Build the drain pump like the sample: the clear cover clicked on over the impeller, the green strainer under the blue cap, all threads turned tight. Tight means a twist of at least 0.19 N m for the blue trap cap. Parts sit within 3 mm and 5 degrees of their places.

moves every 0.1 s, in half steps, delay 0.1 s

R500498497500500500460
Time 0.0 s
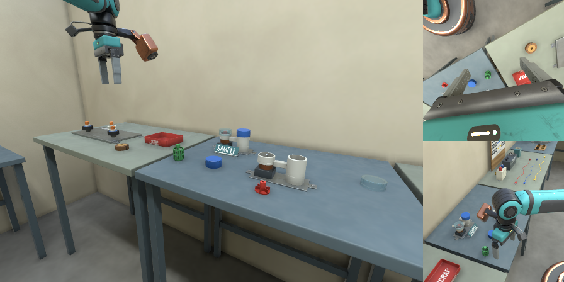C515 R419495415500600500430500572110

R508502494503500497460
R524508490507500493460
R551518482513500487460
R579530473517500483472
R601542465521500481500
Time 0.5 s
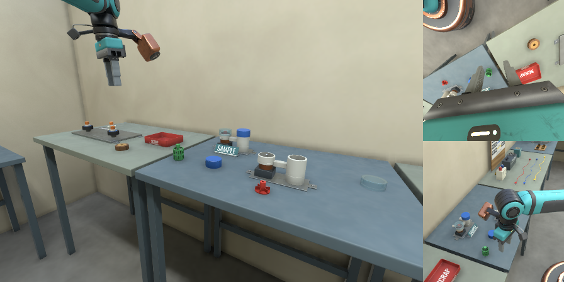C515 R423497414504600504430500572036

R615548461521500479500
R622552459522500477500
R624552459522500476500
R623552459524500476500
R624552457522500477500
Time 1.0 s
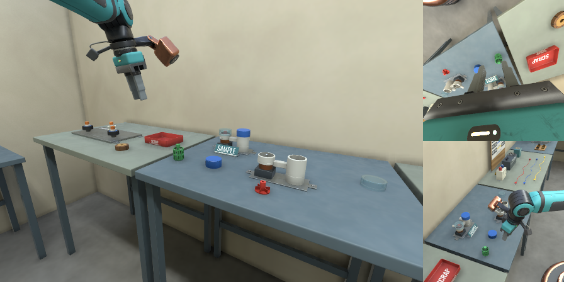C515 R447508407519597518430500572036

R625552458523500477500
R624552458523500477500
R624552458520500480500
R623552455515500483500
R621552455509502489500
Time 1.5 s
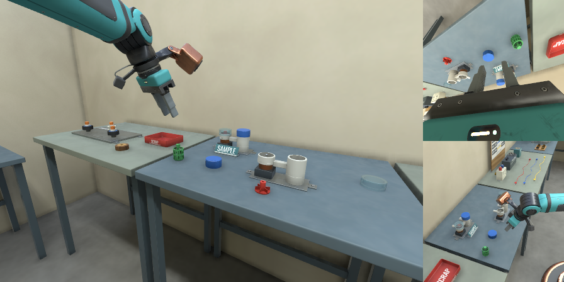C515 R472519398532589533430499571036

R621554453
R619554454
R621554454
R620554454
R620556453
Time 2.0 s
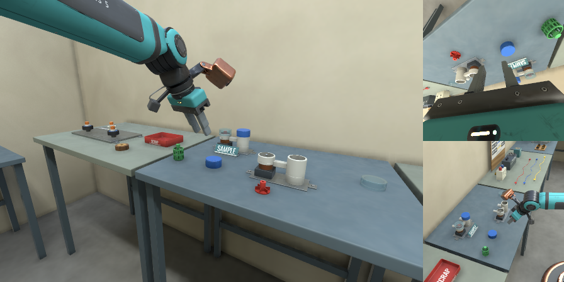C515 R497530389535587535430499572036

R619556453
R619556452
R618556454
R618556454
R609558458
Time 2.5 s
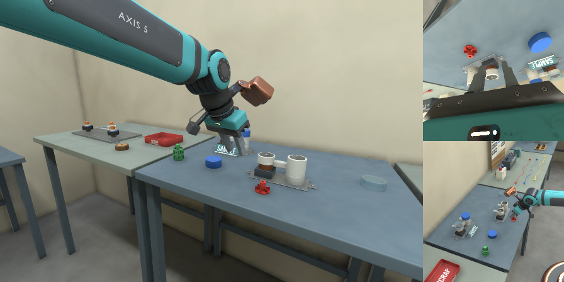C515 R524544379535587535430499572036

R595554463
R571548473
R549540481
R526528489
hold
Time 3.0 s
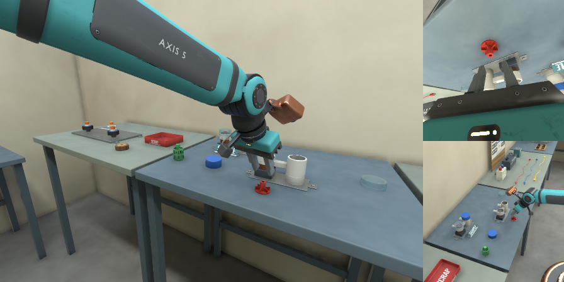C515 R538553374535587535430500572036

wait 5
R499496497
hold
hold
R498496499
hold
hold
R496500498
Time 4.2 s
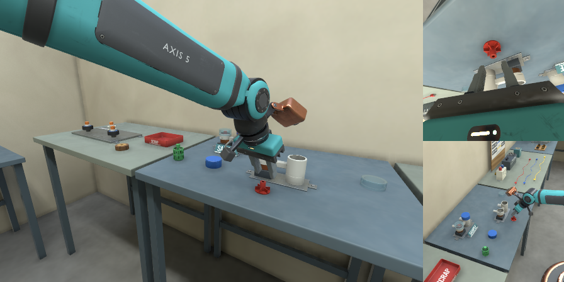C515 R539554374536587535431500572036

R496508500
R493518501
R494528503
R495536502
R497534501
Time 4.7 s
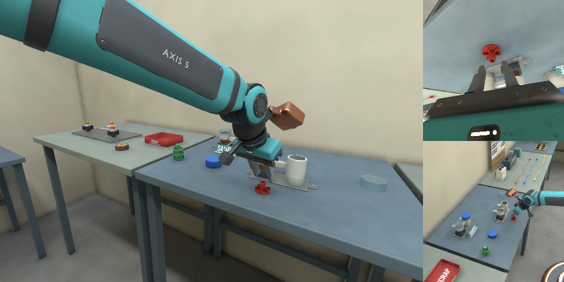C515 R538557374536587535431500572036

R498528499
hold
R498506499
hold
R499500497500498500464
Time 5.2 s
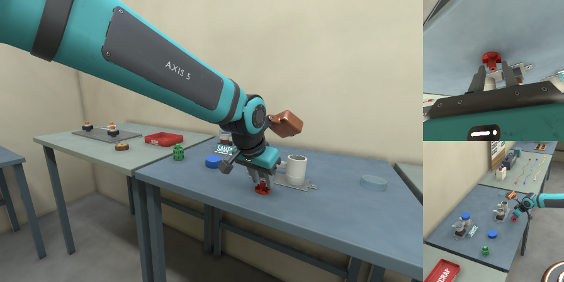C515 R538562374536587535431500572036

hold
hold
R498498499
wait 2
R498482499
R500462500
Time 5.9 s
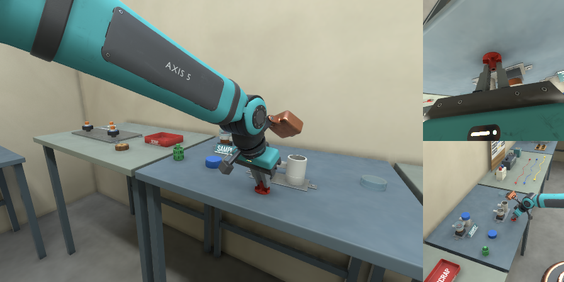C515 R538562374535587535430500571014

R500428504
R503402511501498498500
R508384527501496498500
R515382547
R527404576500494500500
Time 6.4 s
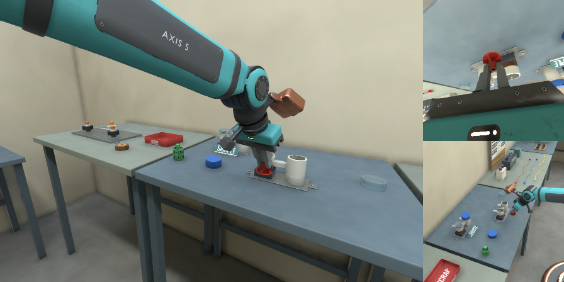C515 R539546377536586536429500570014

R535436597
R537476601500494500500
R531504590500494500500
R520524561
R510528534503496499500
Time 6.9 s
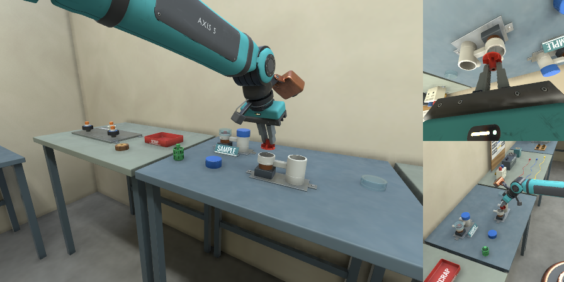C515 R545537395534587536426500568014

R504524512
hold
hold
hold
hold
R498498499
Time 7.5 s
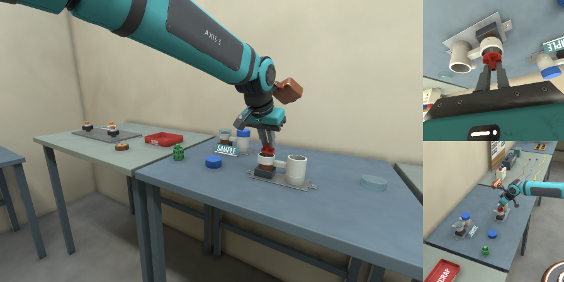C515 R546541398534586538426500567014

R496502500
R494506499
R494510499
R497510498
R498510499
R498512499
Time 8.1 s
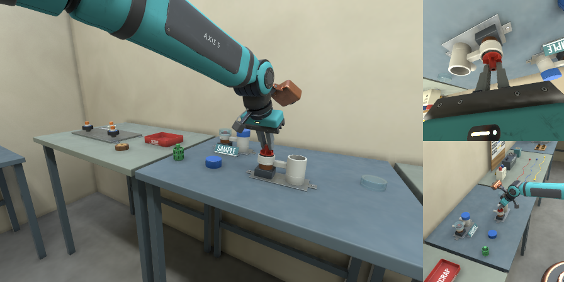C515 R546543398534586538426500567014

R499512497
R499514497
R499514497
R498512499
R498512499
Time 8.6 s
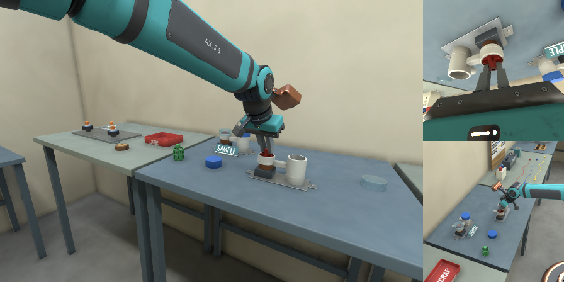C515 R546546398534586538426500567014

R498510499
R498508499
hold
hold
hold
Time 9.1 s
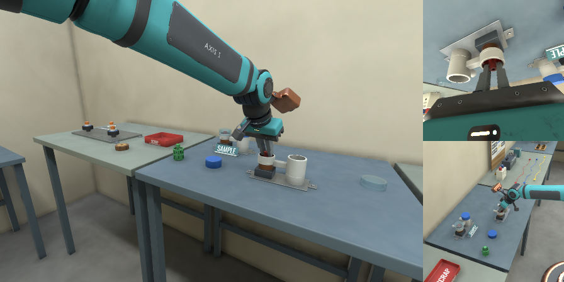C515 R546548398534586538426500567014

R499498497500500500510
R499498497500500500507
hold
hold
R498492499
R498478499
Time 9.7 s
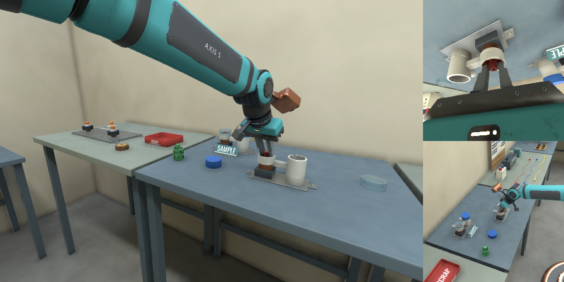C515 R546548398534586538426500567021

R504458498500502500500
R519434495500506500500
R544424490500510500500
R579442482501512498500
R606470474501512498540
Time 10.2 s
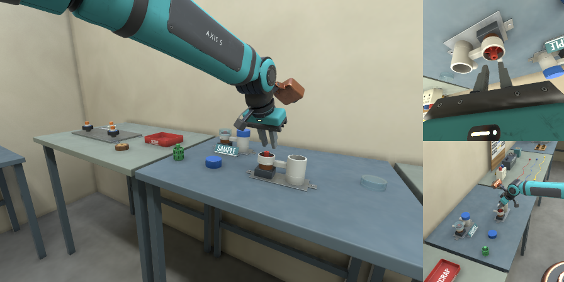C515 R548539398534586537427500569021

R624500471501512498540
R628516469501512498540
R627528469502512496522
R625530468502514496500
R625532469502514496500
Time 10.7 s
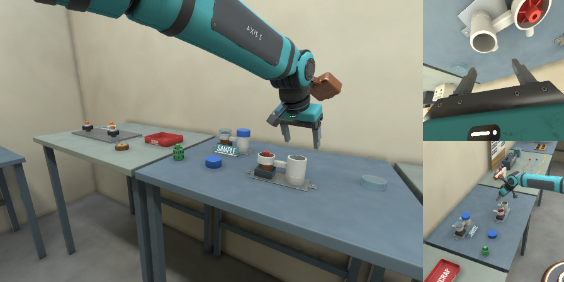C515 R572538392538586534433499575080

R627532471502514496500
R625534470502512496500
R626534470501512496500
R623536469501512498500
R616536471501514498500
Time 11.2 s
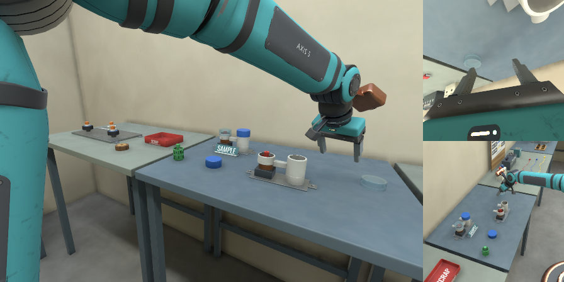C515 R601546386543585532441500581080

R601536475501514498500
R582534480501514496500
R556530487501510496500
R533524492501508496500
R514514495
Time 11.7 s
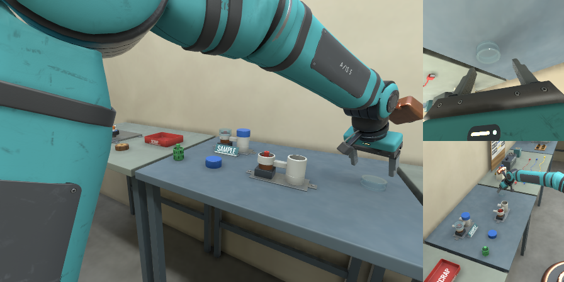C515 R619554382546584528448499586080

hold
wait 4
R498496502
hold
hold
hold
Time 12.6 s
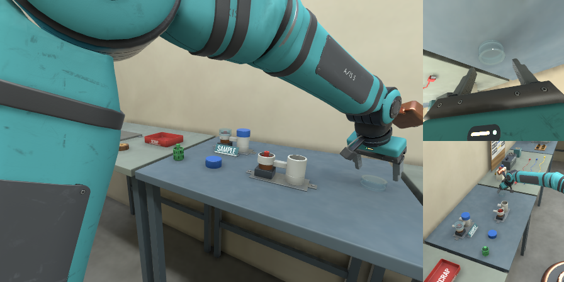C515 R621556381547584528450500586080

R494506499
R490516498
R490530498498502500500
R494534499
R496534499
R498526500500500500500
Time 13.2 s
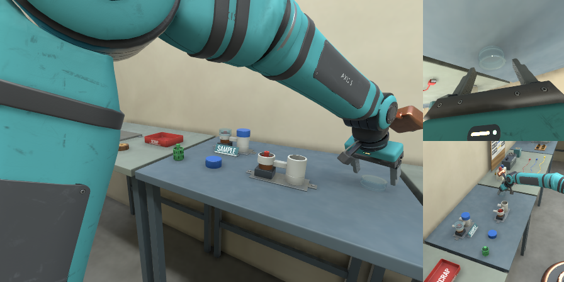C515 R620560381548584527450500587080

R498514500
hold
hold
R496498499500500500460
R498498500500500500460
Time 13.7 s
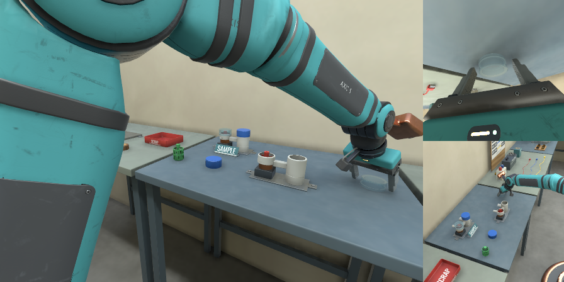C515 R620564381548584527450500587080

R498496500500500500460
R498496500500500500460
R498496500500500500490
R498496500500500500490
R498496500500500500490
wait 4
R496482499500498498500
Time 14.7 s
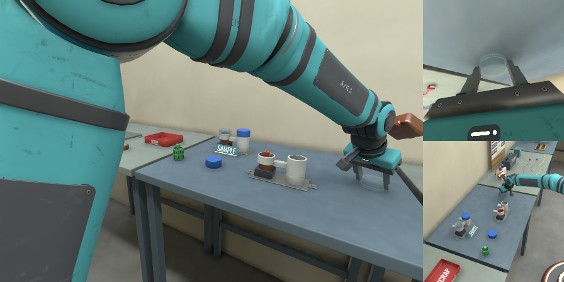C515 R620564381547584527450500587058

R494462501502496498500
R485432503502494498500
R470410508502490500500
R442402513500488500500
R415406518500488500500
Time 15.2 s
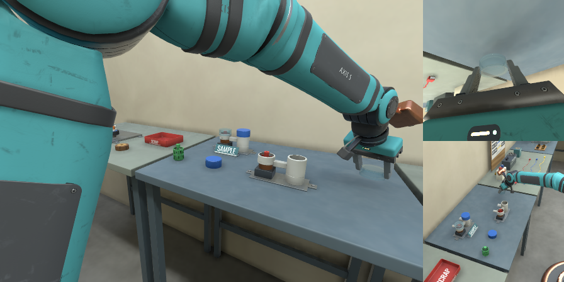C515 R618553382546584529447500585058

R392426523500488500500
R378446525500488500500
R369464527500486500500
R365474528500486500500
R364478528500486500500
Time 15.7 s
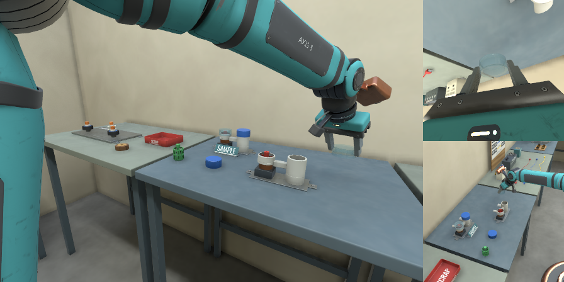C515 R595541386544583533440500580058

R364480529500488500500
R364478529499488502500
R366480528499488502500
R365484528501486503500
R370490527502486501500
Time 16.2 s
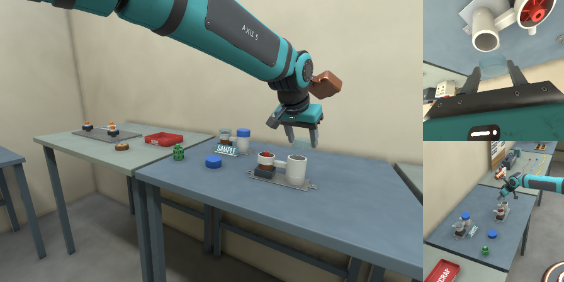C515 R565537393541584537432501574058

R381502524502486501500
R401514520500486500500
R432524514500488500500
R459528508500490500500
R480520503
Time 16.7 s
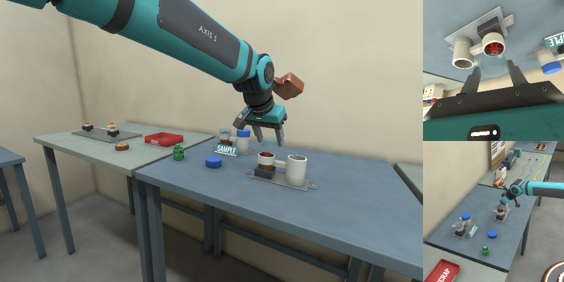C515 R546539397538583540426501568058

hold
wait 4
R501498498
R502498497
hold
hold
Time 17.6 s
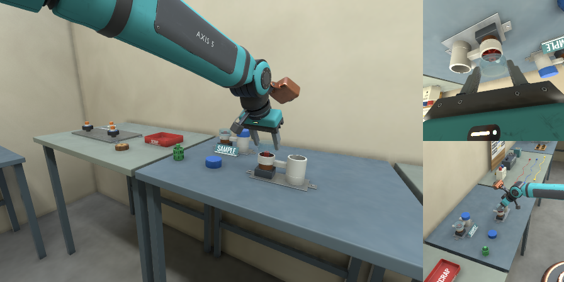C515 R545541397537583541425500566058

hold
R498498499498500503500
R499498502
R499504502498500503500
R500512500
R498516499
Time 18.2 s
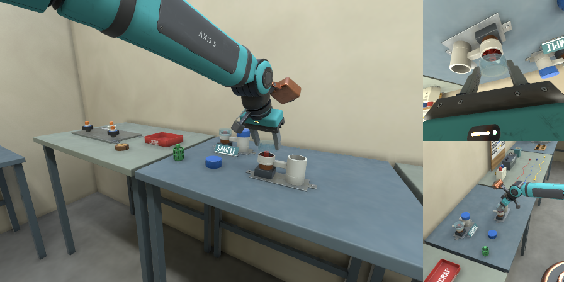C515 R545541398535584540425500566058

R498518499
R498518499
R498518499
R499518497
R498518496
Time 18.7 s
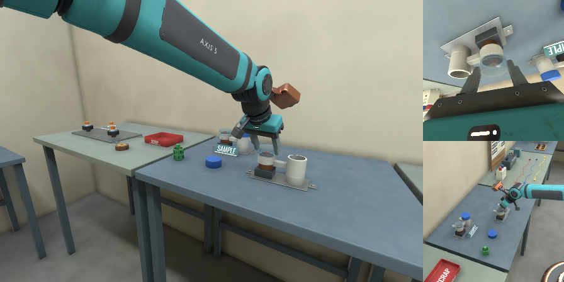C515 R545545398535584540425500566058

R498522499500500500500
R498522499
R500522500
R500522500
hold
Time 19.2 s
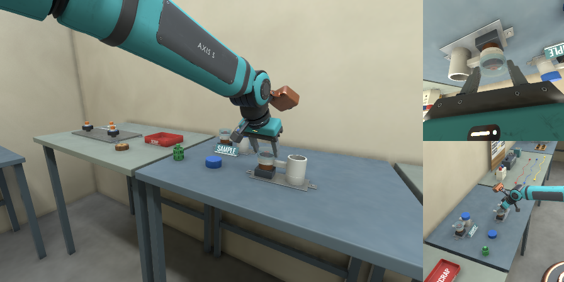C515 R545547397537583542425500566058

hold
R500512500
R500504500
R500498500
R500496500
R500494500
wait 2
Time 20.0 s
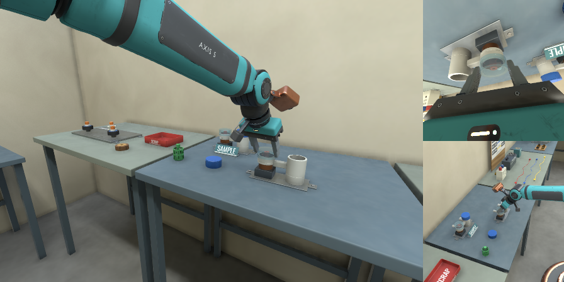C515 R545547397535584540425500566058

R498496499500500500500
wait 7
R498498499500500500514
hold
hold
R501486498
R500468500500498500500
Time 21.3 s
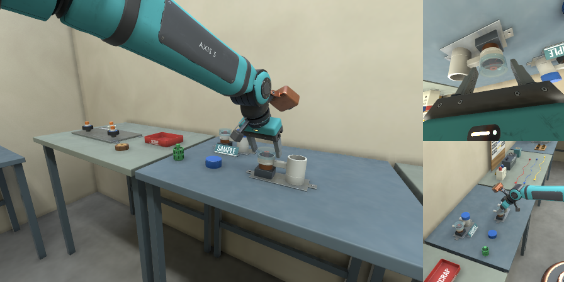C515 R545547397535584540425500566072

R492440505500494500500
R478416512500488500500
R448414527500482500500
R416432541500480500464
R388464554500478500500
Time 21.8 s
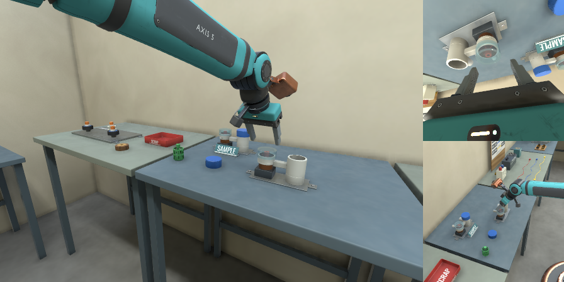C515 R542536399533584542422500562072

R373492561499480502500
R370508563499478502500
R370518563499478502500
R369522564499478502500
R369522563500478503500
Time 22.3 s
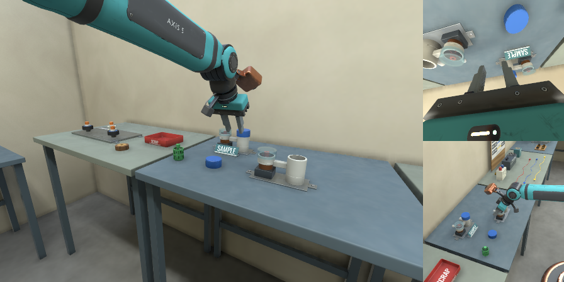C515 R518533411527585546413501550036

R368522563500480503500
R369522562500480503500
R370524561500478503500
R371526561500478503500
R379528557500478503500
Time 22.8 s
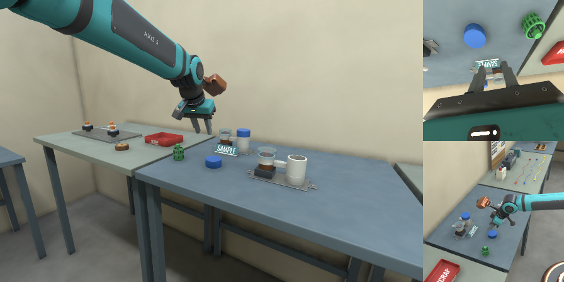C515 R492537425519585548407500537036

R391530550500478500500
R415530539500480500500
R441530526501482502500
R466522513499488503500
R484512504
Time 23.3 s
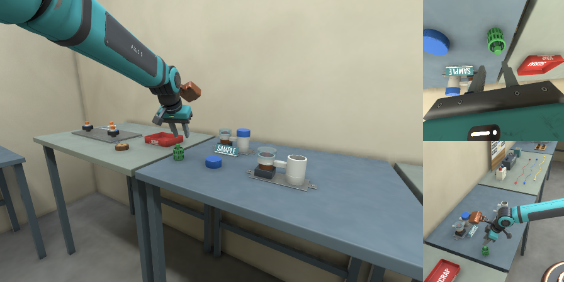C515 R471544435512586550403501523036

hold
hold
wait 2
R499498498
R495506496502500499500
R495514494
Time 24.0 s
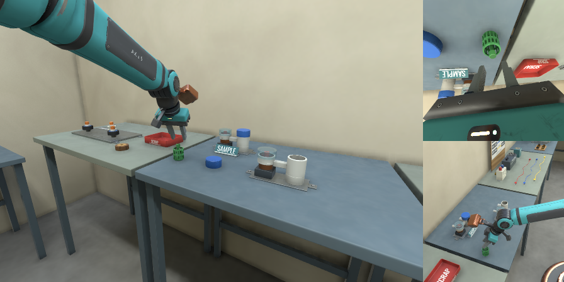C515 R469546435510586550402500520036

R494526492
R496532493502500499500
R498532496
R501524497
R501514497
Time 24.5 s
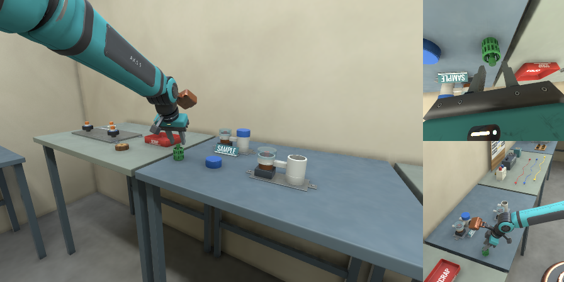C515 R468551435510586551402500520036

hold
hold
R499498498500500500464
hold
hold
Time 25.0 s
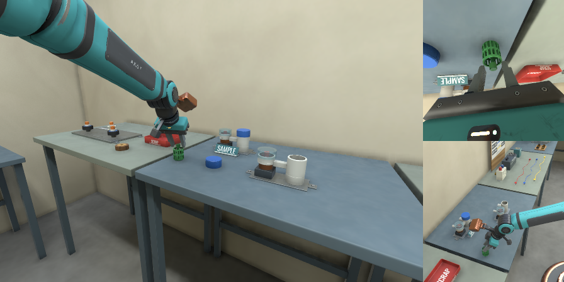C515 R468553435510585551402500520034

hold
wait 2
R501480497
R506460494500504500500
R524430485500508500500
R547414473501516502500
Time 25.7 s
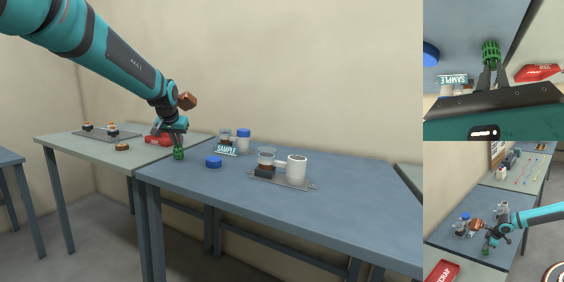C515 R468551435510586551402500520014

R578412459500518500500
R602426448500522500500
R620444440500522500500
R627458435500522500500
R631466432500522497500
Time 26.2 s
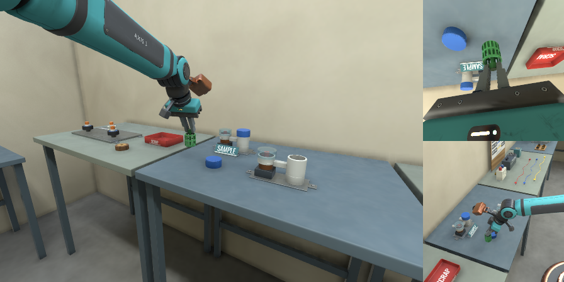C515 R484536427516586549405499532014

R630470433500522497500
R630472432499522498500
R630470431499522498500
R631470433499522499500
R630470433500522497500
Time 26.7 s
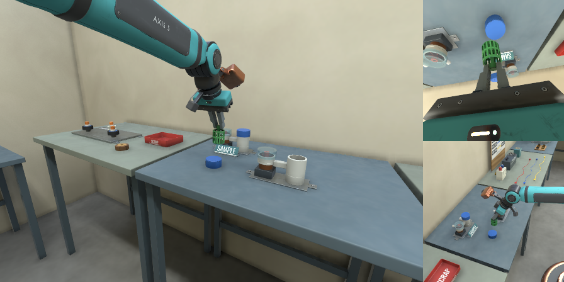C515 R510530414523586546411499546014

R629472434499522499500
R630474432500522500500
R633474432500522500500
R632474433500522497500
R632480433500522497500
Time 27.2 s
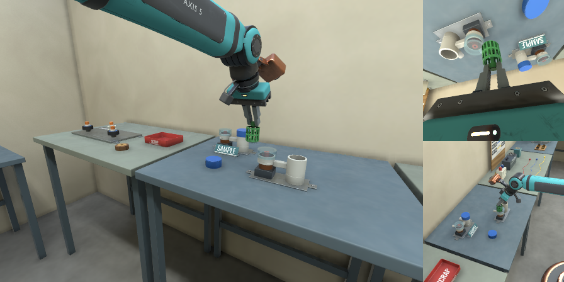C515 R537524401529586542419499559014

R628492435500522497500
R611518442498522499500
R588540454498522499500
R555548470498520499500
R529546484498516499500
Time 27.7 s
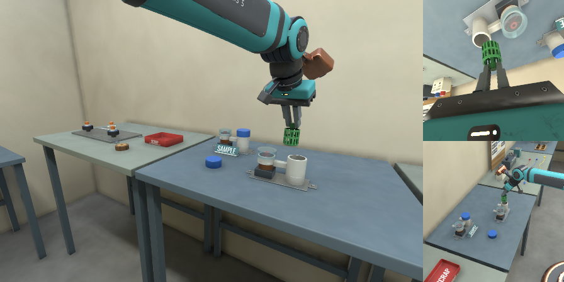C515 R562524388536586537429499571014

R513530493
R502514496
hold
hold
hold
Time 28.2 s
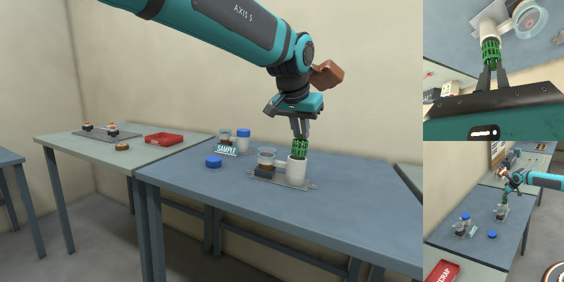C515 R566531386539586534434500575014

hold
R497502501
R497506503
R497510503
R497512501
R498512499
R498512499
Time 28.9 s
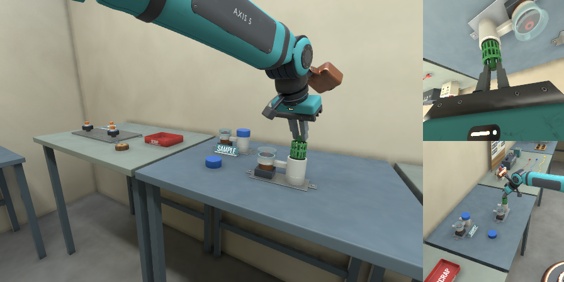C515 R565532387539586534434500575014

R498512499
R498514499
R498514499
R498514499
R498512499
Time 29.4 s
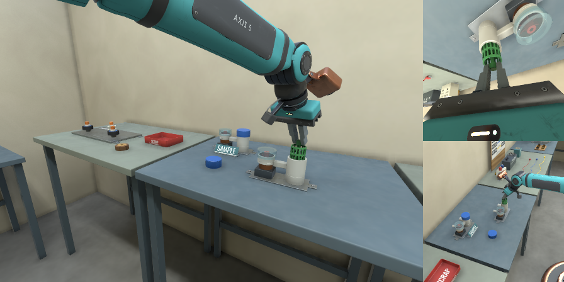C515 R565536387539586534434500575014

R498512499
R498512499
R498512499
R498512499
R498512499
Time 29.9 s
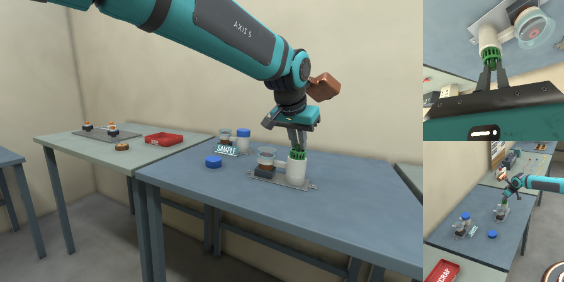C515 R565539387539586534434500575014

R498514499
R498514499
R498514499
R498512499
R498512499
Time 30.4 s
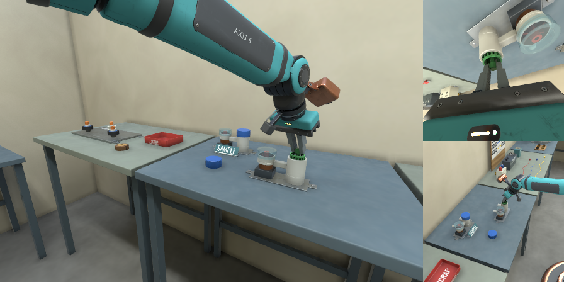C515 R565542387539586534434500575014

R498512499
R498514499
R498514499
hold
hold
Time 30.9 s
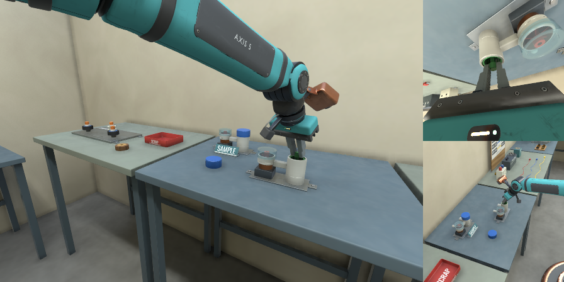C515 R565545387539586534434500575014

hold
R498500499502500501510
R498500499502500501507
hold
hold
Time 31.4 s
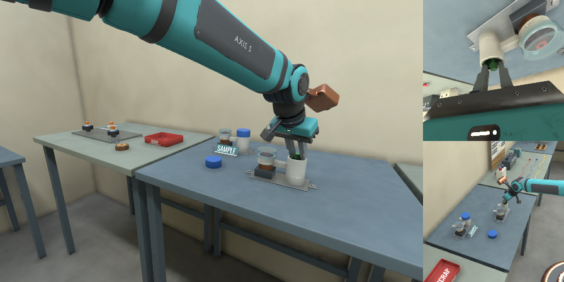C515 R565546387539586534434499575021

R498496499
R498482499
R497466501499496497500
R477446512497488497500
R451436526495478496500
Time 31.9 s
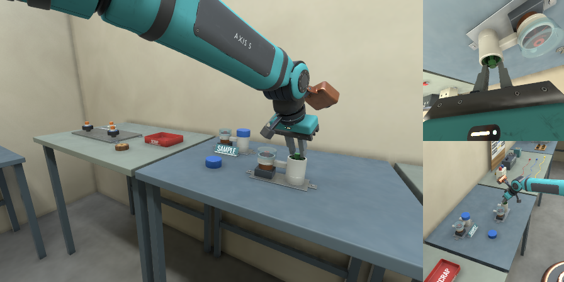C515 R565542387538586535433500574021

R417446544489470499500
R391464558484466505540
R376488567478464510540
R370502570475464512540
R369508569473464515524
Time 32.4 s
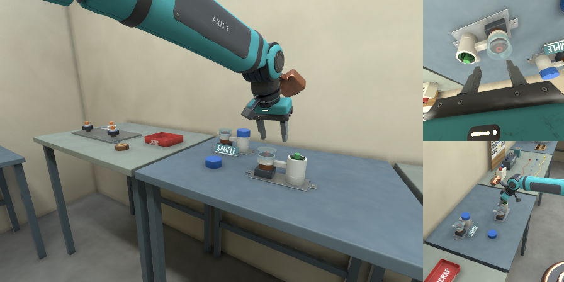C515 R547535397530590533419505559066

R368510568474464514500
R369512566474464514500
R369516565475462513500
R375534563473462514500
R384552559473462514500
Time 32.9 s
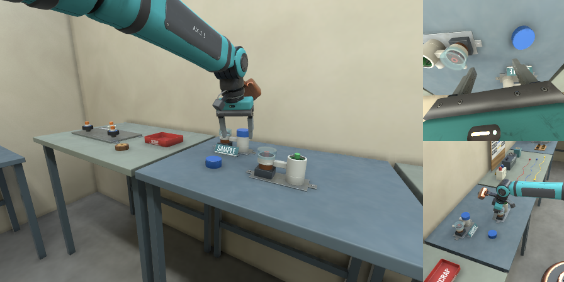C515 R520538411515597521406507535079

R406572544473464513500
R432584529474464515500
R460578514477466513500
R479564505480472511500
R491538497487482508500
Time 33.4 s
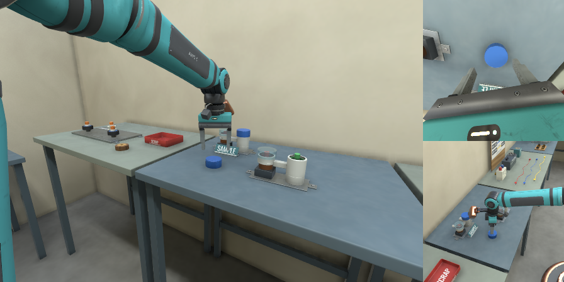C515 R504554419502600503400502507079

R496516496494490505500
hold
hold
hold
R498508496
R496520492498500500500
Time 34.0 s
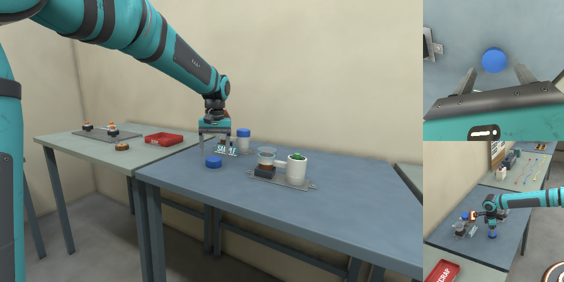C515 R504556419500600501400500502079

R496534492
R496540494
R498538496
R498530498
R500516498
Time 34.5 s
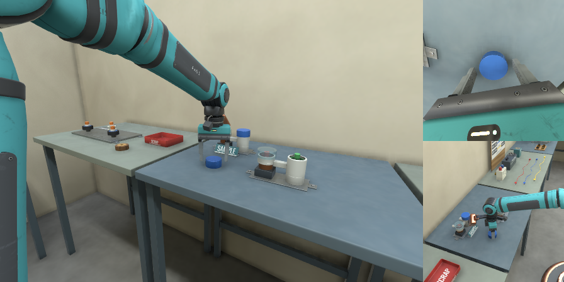C515 R503564418500600499400500502079

hold
R500500498
R500498498500500500460
R500498498500500500460
R500498498500500500460
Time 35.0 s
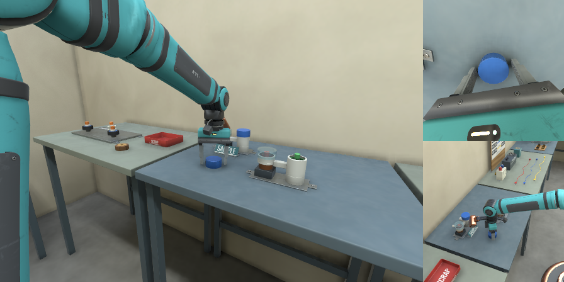C515 R503565418500600500400500502065

R500498496502500500490
R500498496502500500490
R500498496500500500490
R500498498
hold
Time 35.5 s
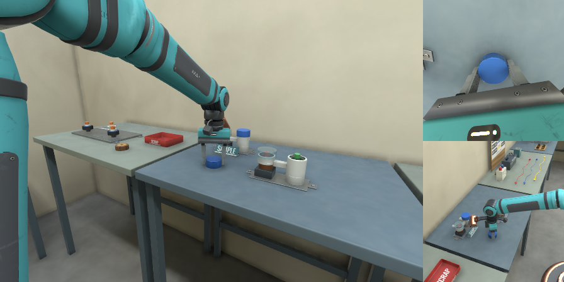C515 R503565418500600500400500502058

hold
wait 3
R500482498502496500500
R500464498502490500500
R506432494502472500500
R514410490500454500500
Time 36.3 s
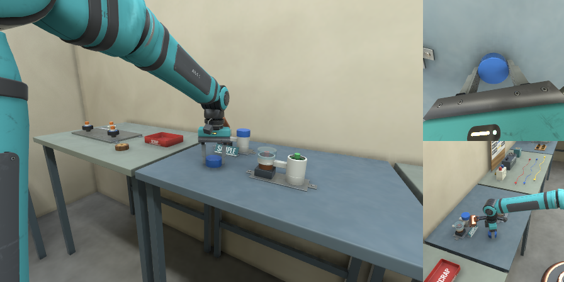C515 R503563418500600500400500500058

R533394479500442500500
R551392469500436500500
R576406456500436500500
R592426448500434500500
R605450441500434500500
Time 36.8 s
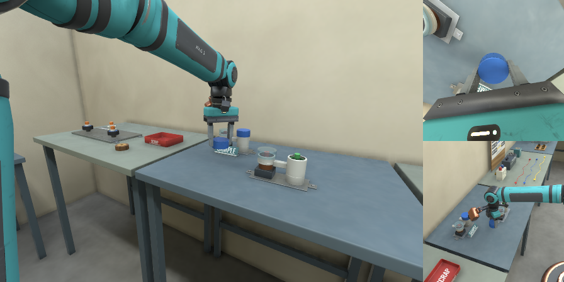C515 R510544414500600500407500463058

R612466438499434497500
R615476435499436497500
R617482434498436499500
R617484434499434499500
R616484435499434498500
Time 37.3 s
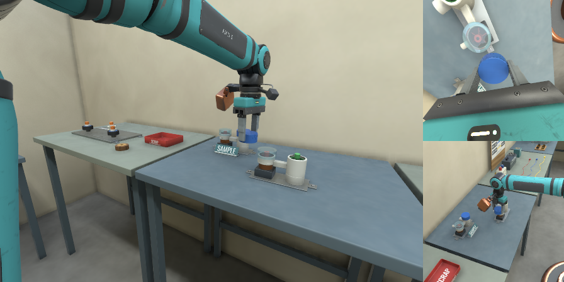C515 R533537402500600501434500425058

R613488435499434498500
R611494437499434498500
R600506445500434500500
R583518454500436500500
R556526468500444498500
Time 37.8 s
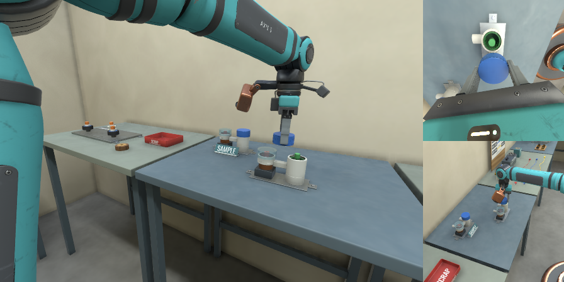C515 R556535389500600501476501403058

R531530481498454498500
R513520491498470498500
hold
hold
hold
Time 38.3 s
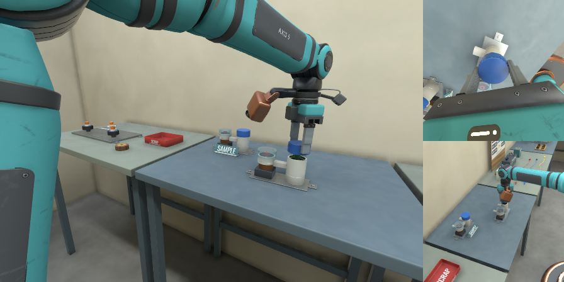C515 R564540385500600500506500400058

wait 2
R498504502
R498510504
R498516504
R498518502
R498518500
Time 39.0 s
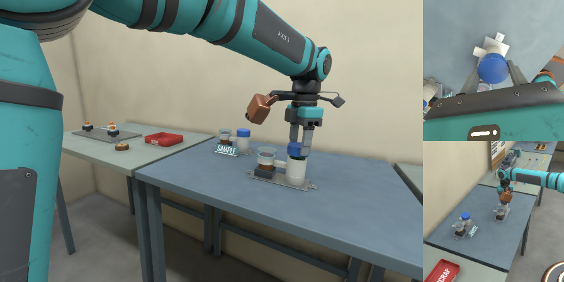C515 R564542386500600500507500400058

R498518500
R498518500
R498516498
hold
R498510500
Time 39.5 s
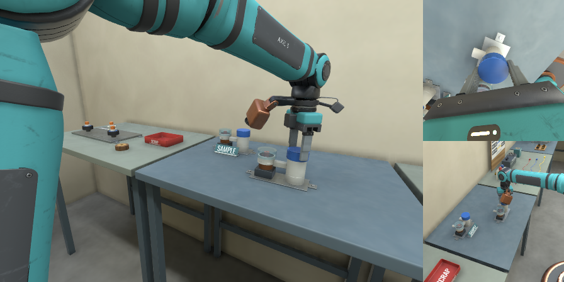C515 R564546386500600500507500400058

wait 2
R498508500500546500500
R498506500500592500500
R500504500502630500500
R500502500502642500500
R500502500502644499500
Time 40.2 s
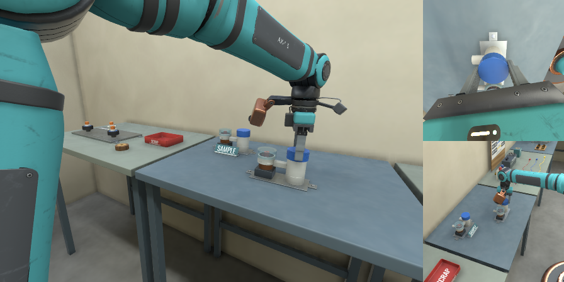C515 R564546386500600500459500409058

R500500500500646500500
R499500499500646500500
R498500499500646500500
R498500499502646501500
R498500500502646500500
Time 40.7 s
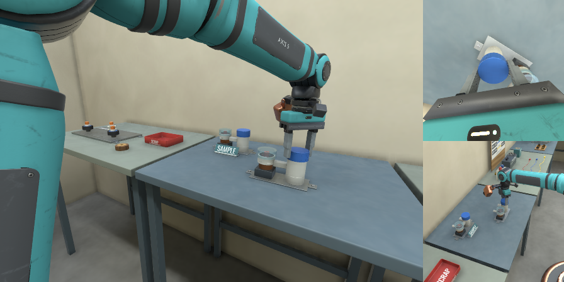C515 R564546386500600500401500489058

R498500500502646500500
R498500498502646500500
R497500499502646499500
R497500500500646500500
R499500499500646500500
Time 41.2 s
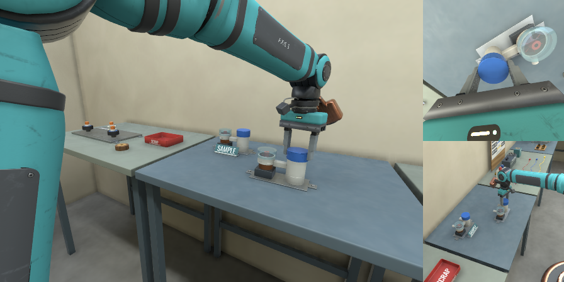C515 R564546386500600500449500586058

R498500499500646500500
R498500499500646500500
R498500500500644500500
R498500500500644500500
R498500499500644500500
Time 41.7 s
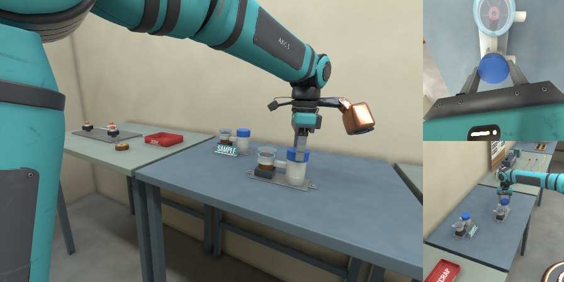C515 R564546386500600500539500592058

R497500499500646500500
R497500500500646500500
R497500500500646500500
R497500501500644500500
R498500501500644500500
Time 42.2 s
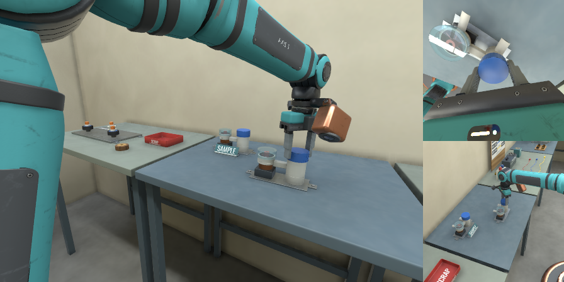C515 R564546386500600500599500513058

R498500500500636500500
R498500500500600500500
R498500501500554500510
hold
hold
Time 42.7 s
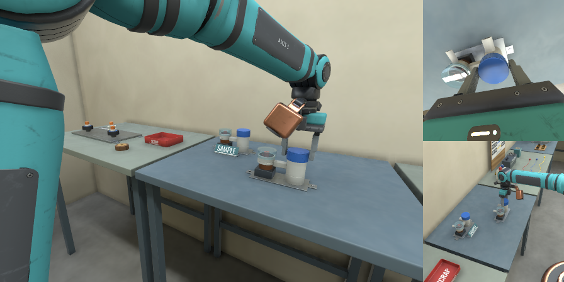C515 R564546386500600500582500443068

hold
R499496498502492499500
R499496498502454499500
R499496498500410500500
R499498498500376500500
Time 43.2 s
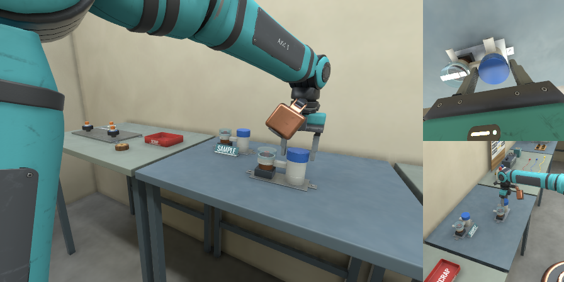C515 R564546386500600501588500453068

R497498499500362500500
R498498498500358498500
R498496498500356498500
R498496500500356498500
R498498499500356500500
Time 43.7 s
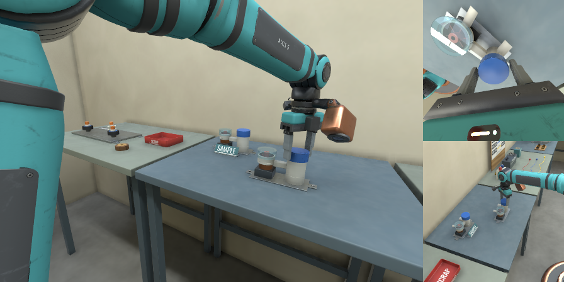C515 R564546386500600500588500547068

R498498499500356500500
R499498499500358497500
R499498498501358497500
R497498499501358497500
R498498498500356500500
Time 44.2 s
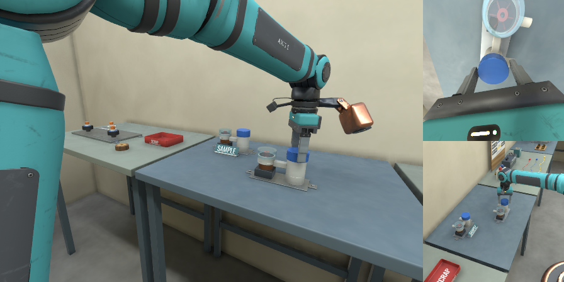C515 R564546386500600500495500600068

R498498500500356500500
R500496500500356500500
R500496500500358500500
R498496499500358500500
R499498498500358500500
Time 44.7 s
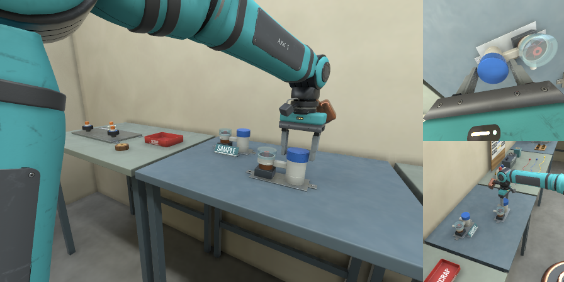C515 R564546386500600500417500556068

R499498498502356499500
R499498498502356499500
R498498498500356500500
R498498498500358500500
R498498499500358500500
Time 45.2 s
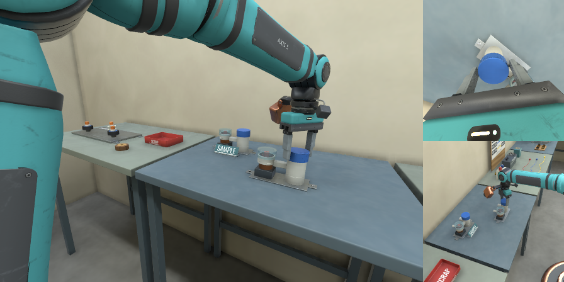C515 R564546386501600500409501458068

R498498499499358502500
R499496499499356501500
R497498500498356501500
R497498499500356500500
R498498498500366500500
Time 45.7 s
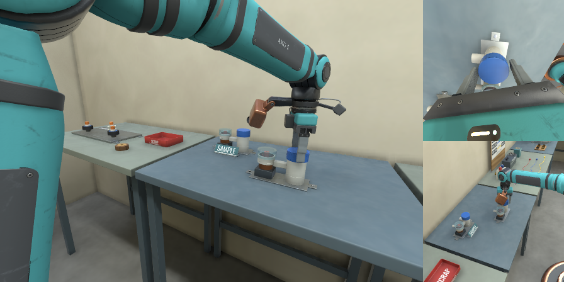C515 R564546386500600500489500401068

R500496500500404500500
R500496500500448500500
hold
R498498499498496499460
R498498499498500499460
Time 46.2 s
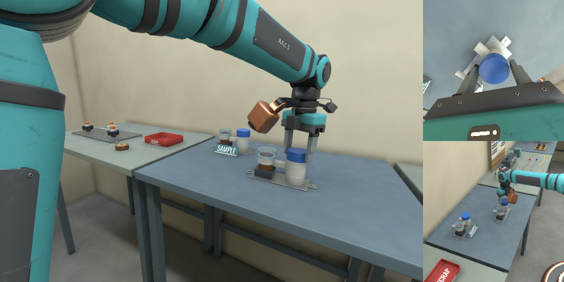C515 R564546386500600501541501409068

R498498499500500500460
R498498499500500500490
R498498499500500500490
R498498499500500500490
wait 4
R497498501500546500500
R497498501500592500500
R498498499500630500500
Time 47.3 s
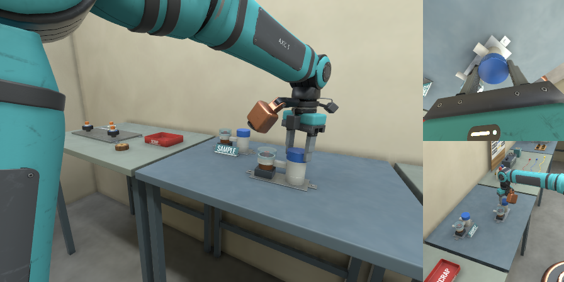C515 R564546386500600500531500405058

R498498500500640500500
R498498500500644500500
R498498500500644500500
R498498501500644500500
R498498501500642500500
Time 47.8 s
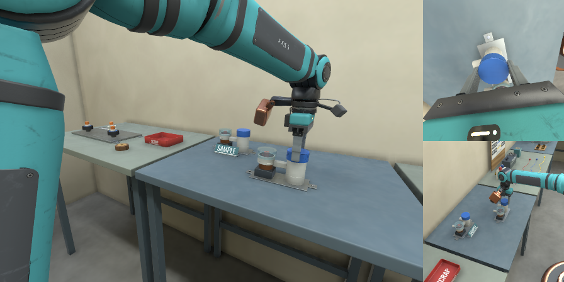C515 R564546386500600500437500423058

R497498500500642500500
R497498501500642500500
R497498501500644500500
R498498500502644500500
R498498500502644500500
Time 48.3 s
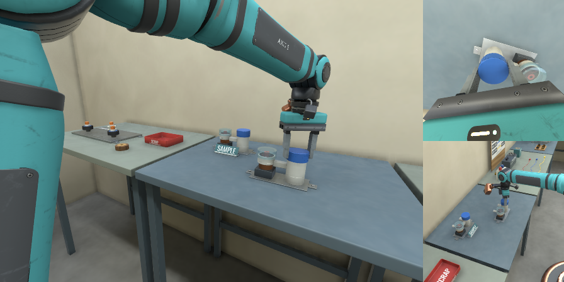C515 R564546386500600500401500514058

R498498500500644500500
R498498501500642500500
R498498501500642500500
R499498502502642501500
R498498499502644501500
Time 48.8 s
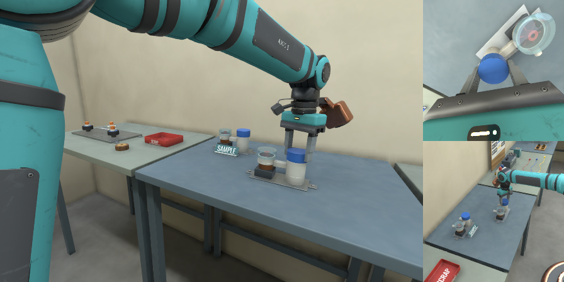C515 R564547386500600500460500592058

R498498499502644501500
R498498500502644500500
R498498500502644500500
R498498501502644499500
R497498499502644499500
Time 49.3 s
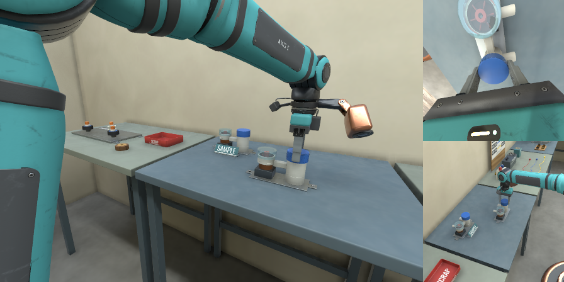C515 R564547386500600500558500581058

R497498500501642499500
R498498499501642498500
R498498499501642498500
R498498500500644500500
R498498500500636500500
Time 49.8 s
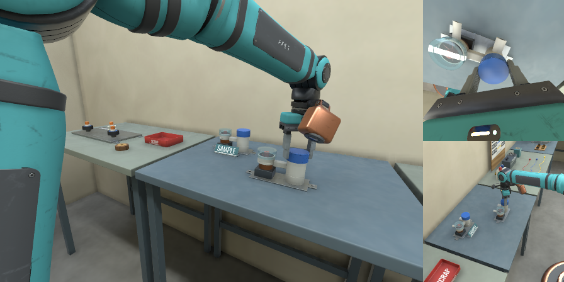C515 R564547386500600500600500493058

R498498498500598500500
R497498499500554500510
hold
hold
hold
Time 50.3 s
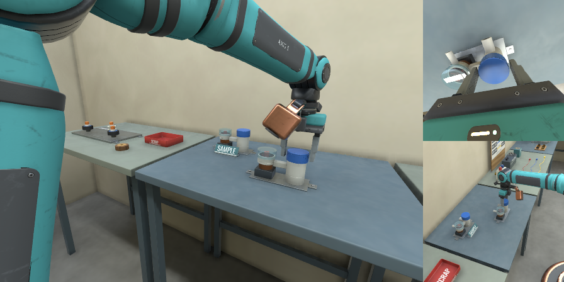C515 R564547386500600500582500442068

R499498498502492499500
R499498498502460499500
R499498498500424500500
R499498498500396500500
R500498500499384498500
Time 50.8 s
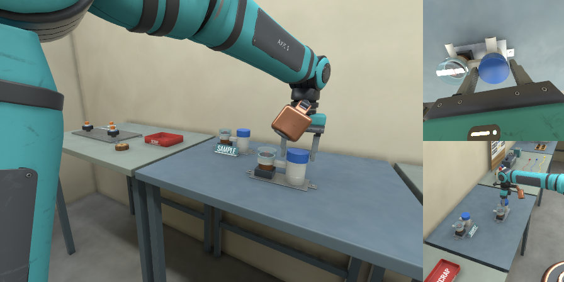C515 R564547386500600500593500464068

R498498501499382498500
R498496500500380498500
R498498500500380500500
R499498498500380500500
R499498497500382500500
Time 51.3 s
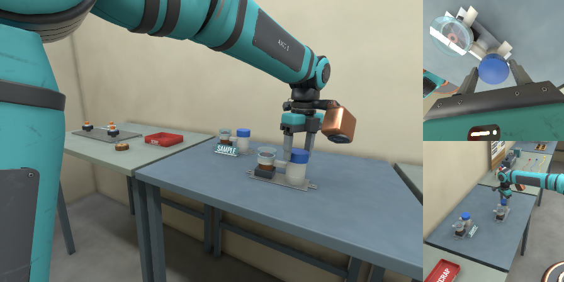C515 R564547386500600500588500547068

R498496499501388498500
R499496499501420499500
R499498498502456499500
hold
R499498498500496500460
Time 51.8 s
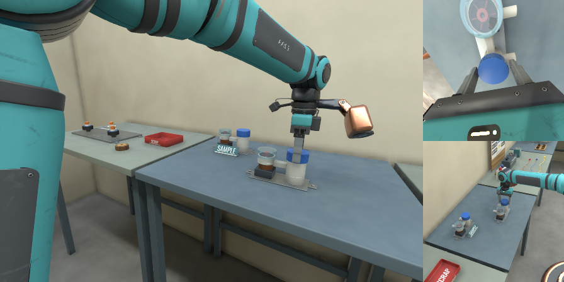C515 R564547386500600501545500589068

R497498499499500498460
R497496499499500498460
R497496499500500500490
R497496499500508500490
R497498499500546500490
R497498499500592500500
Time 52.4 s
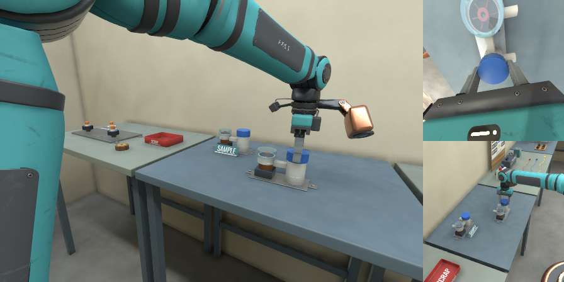C515 R564547386500600501547499588058

R497498499500628500500
R497498500500642500500
R497498500500644500500
R498498499500640500500
R498498499500616500500
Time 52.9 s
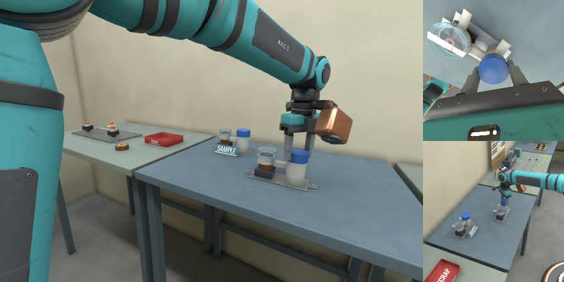C515 R564547386500600500598499519058

R498498500500588500500
R498498500500552500500
hold
hold
hold
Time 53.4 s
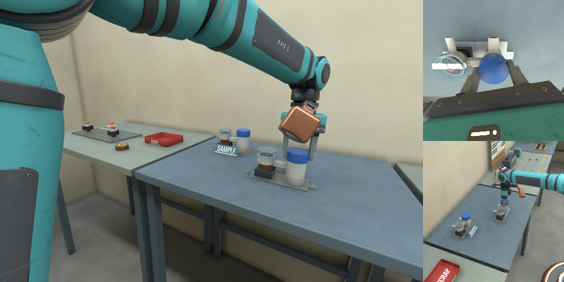C515 R564547386500600500595500470058

hold
R498496501500502500518
hold
hold
R497498499
R497492499
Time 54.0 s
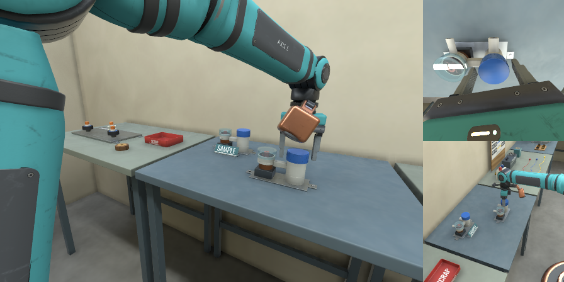C515 R564547386500600500595500469076

R497480499502500499500
R500460500506500494500
R503436501516500484500
R502414499521500474500
R497400497526500469500
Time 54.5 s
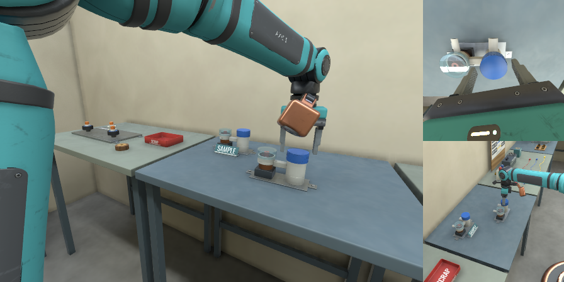C515 R565541386505600505595497469076

R489404491528500467500
R481418484528500466500
R479438482526500469500
R480454484523500473500
R486472489517500481500
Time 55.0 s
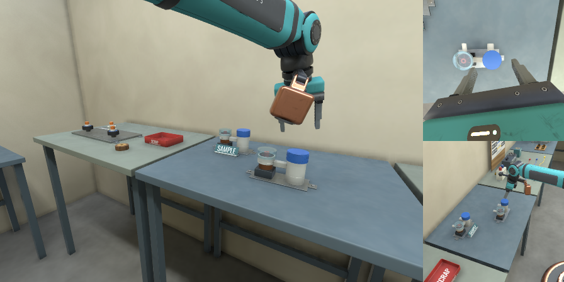C515 R562524384527593523593482467076

R493484493
hold
hold
hold
hold
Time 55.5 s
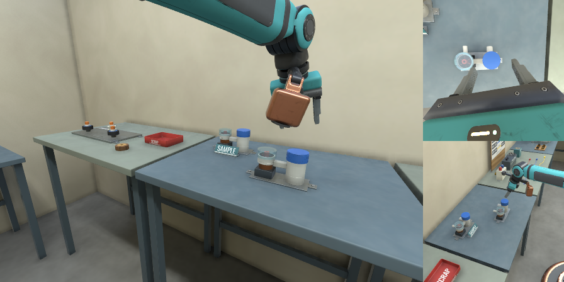C515 R561521383533590528591477466076

hold
hold
hold
hold
hold
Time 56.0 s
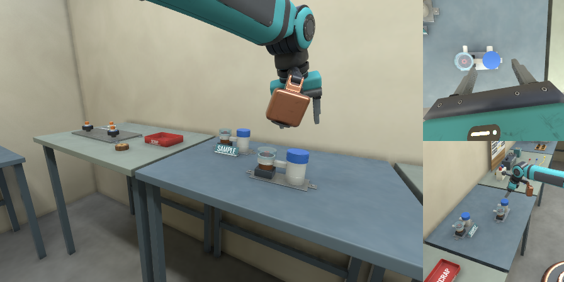C515 R561521383533590528591478466076

done
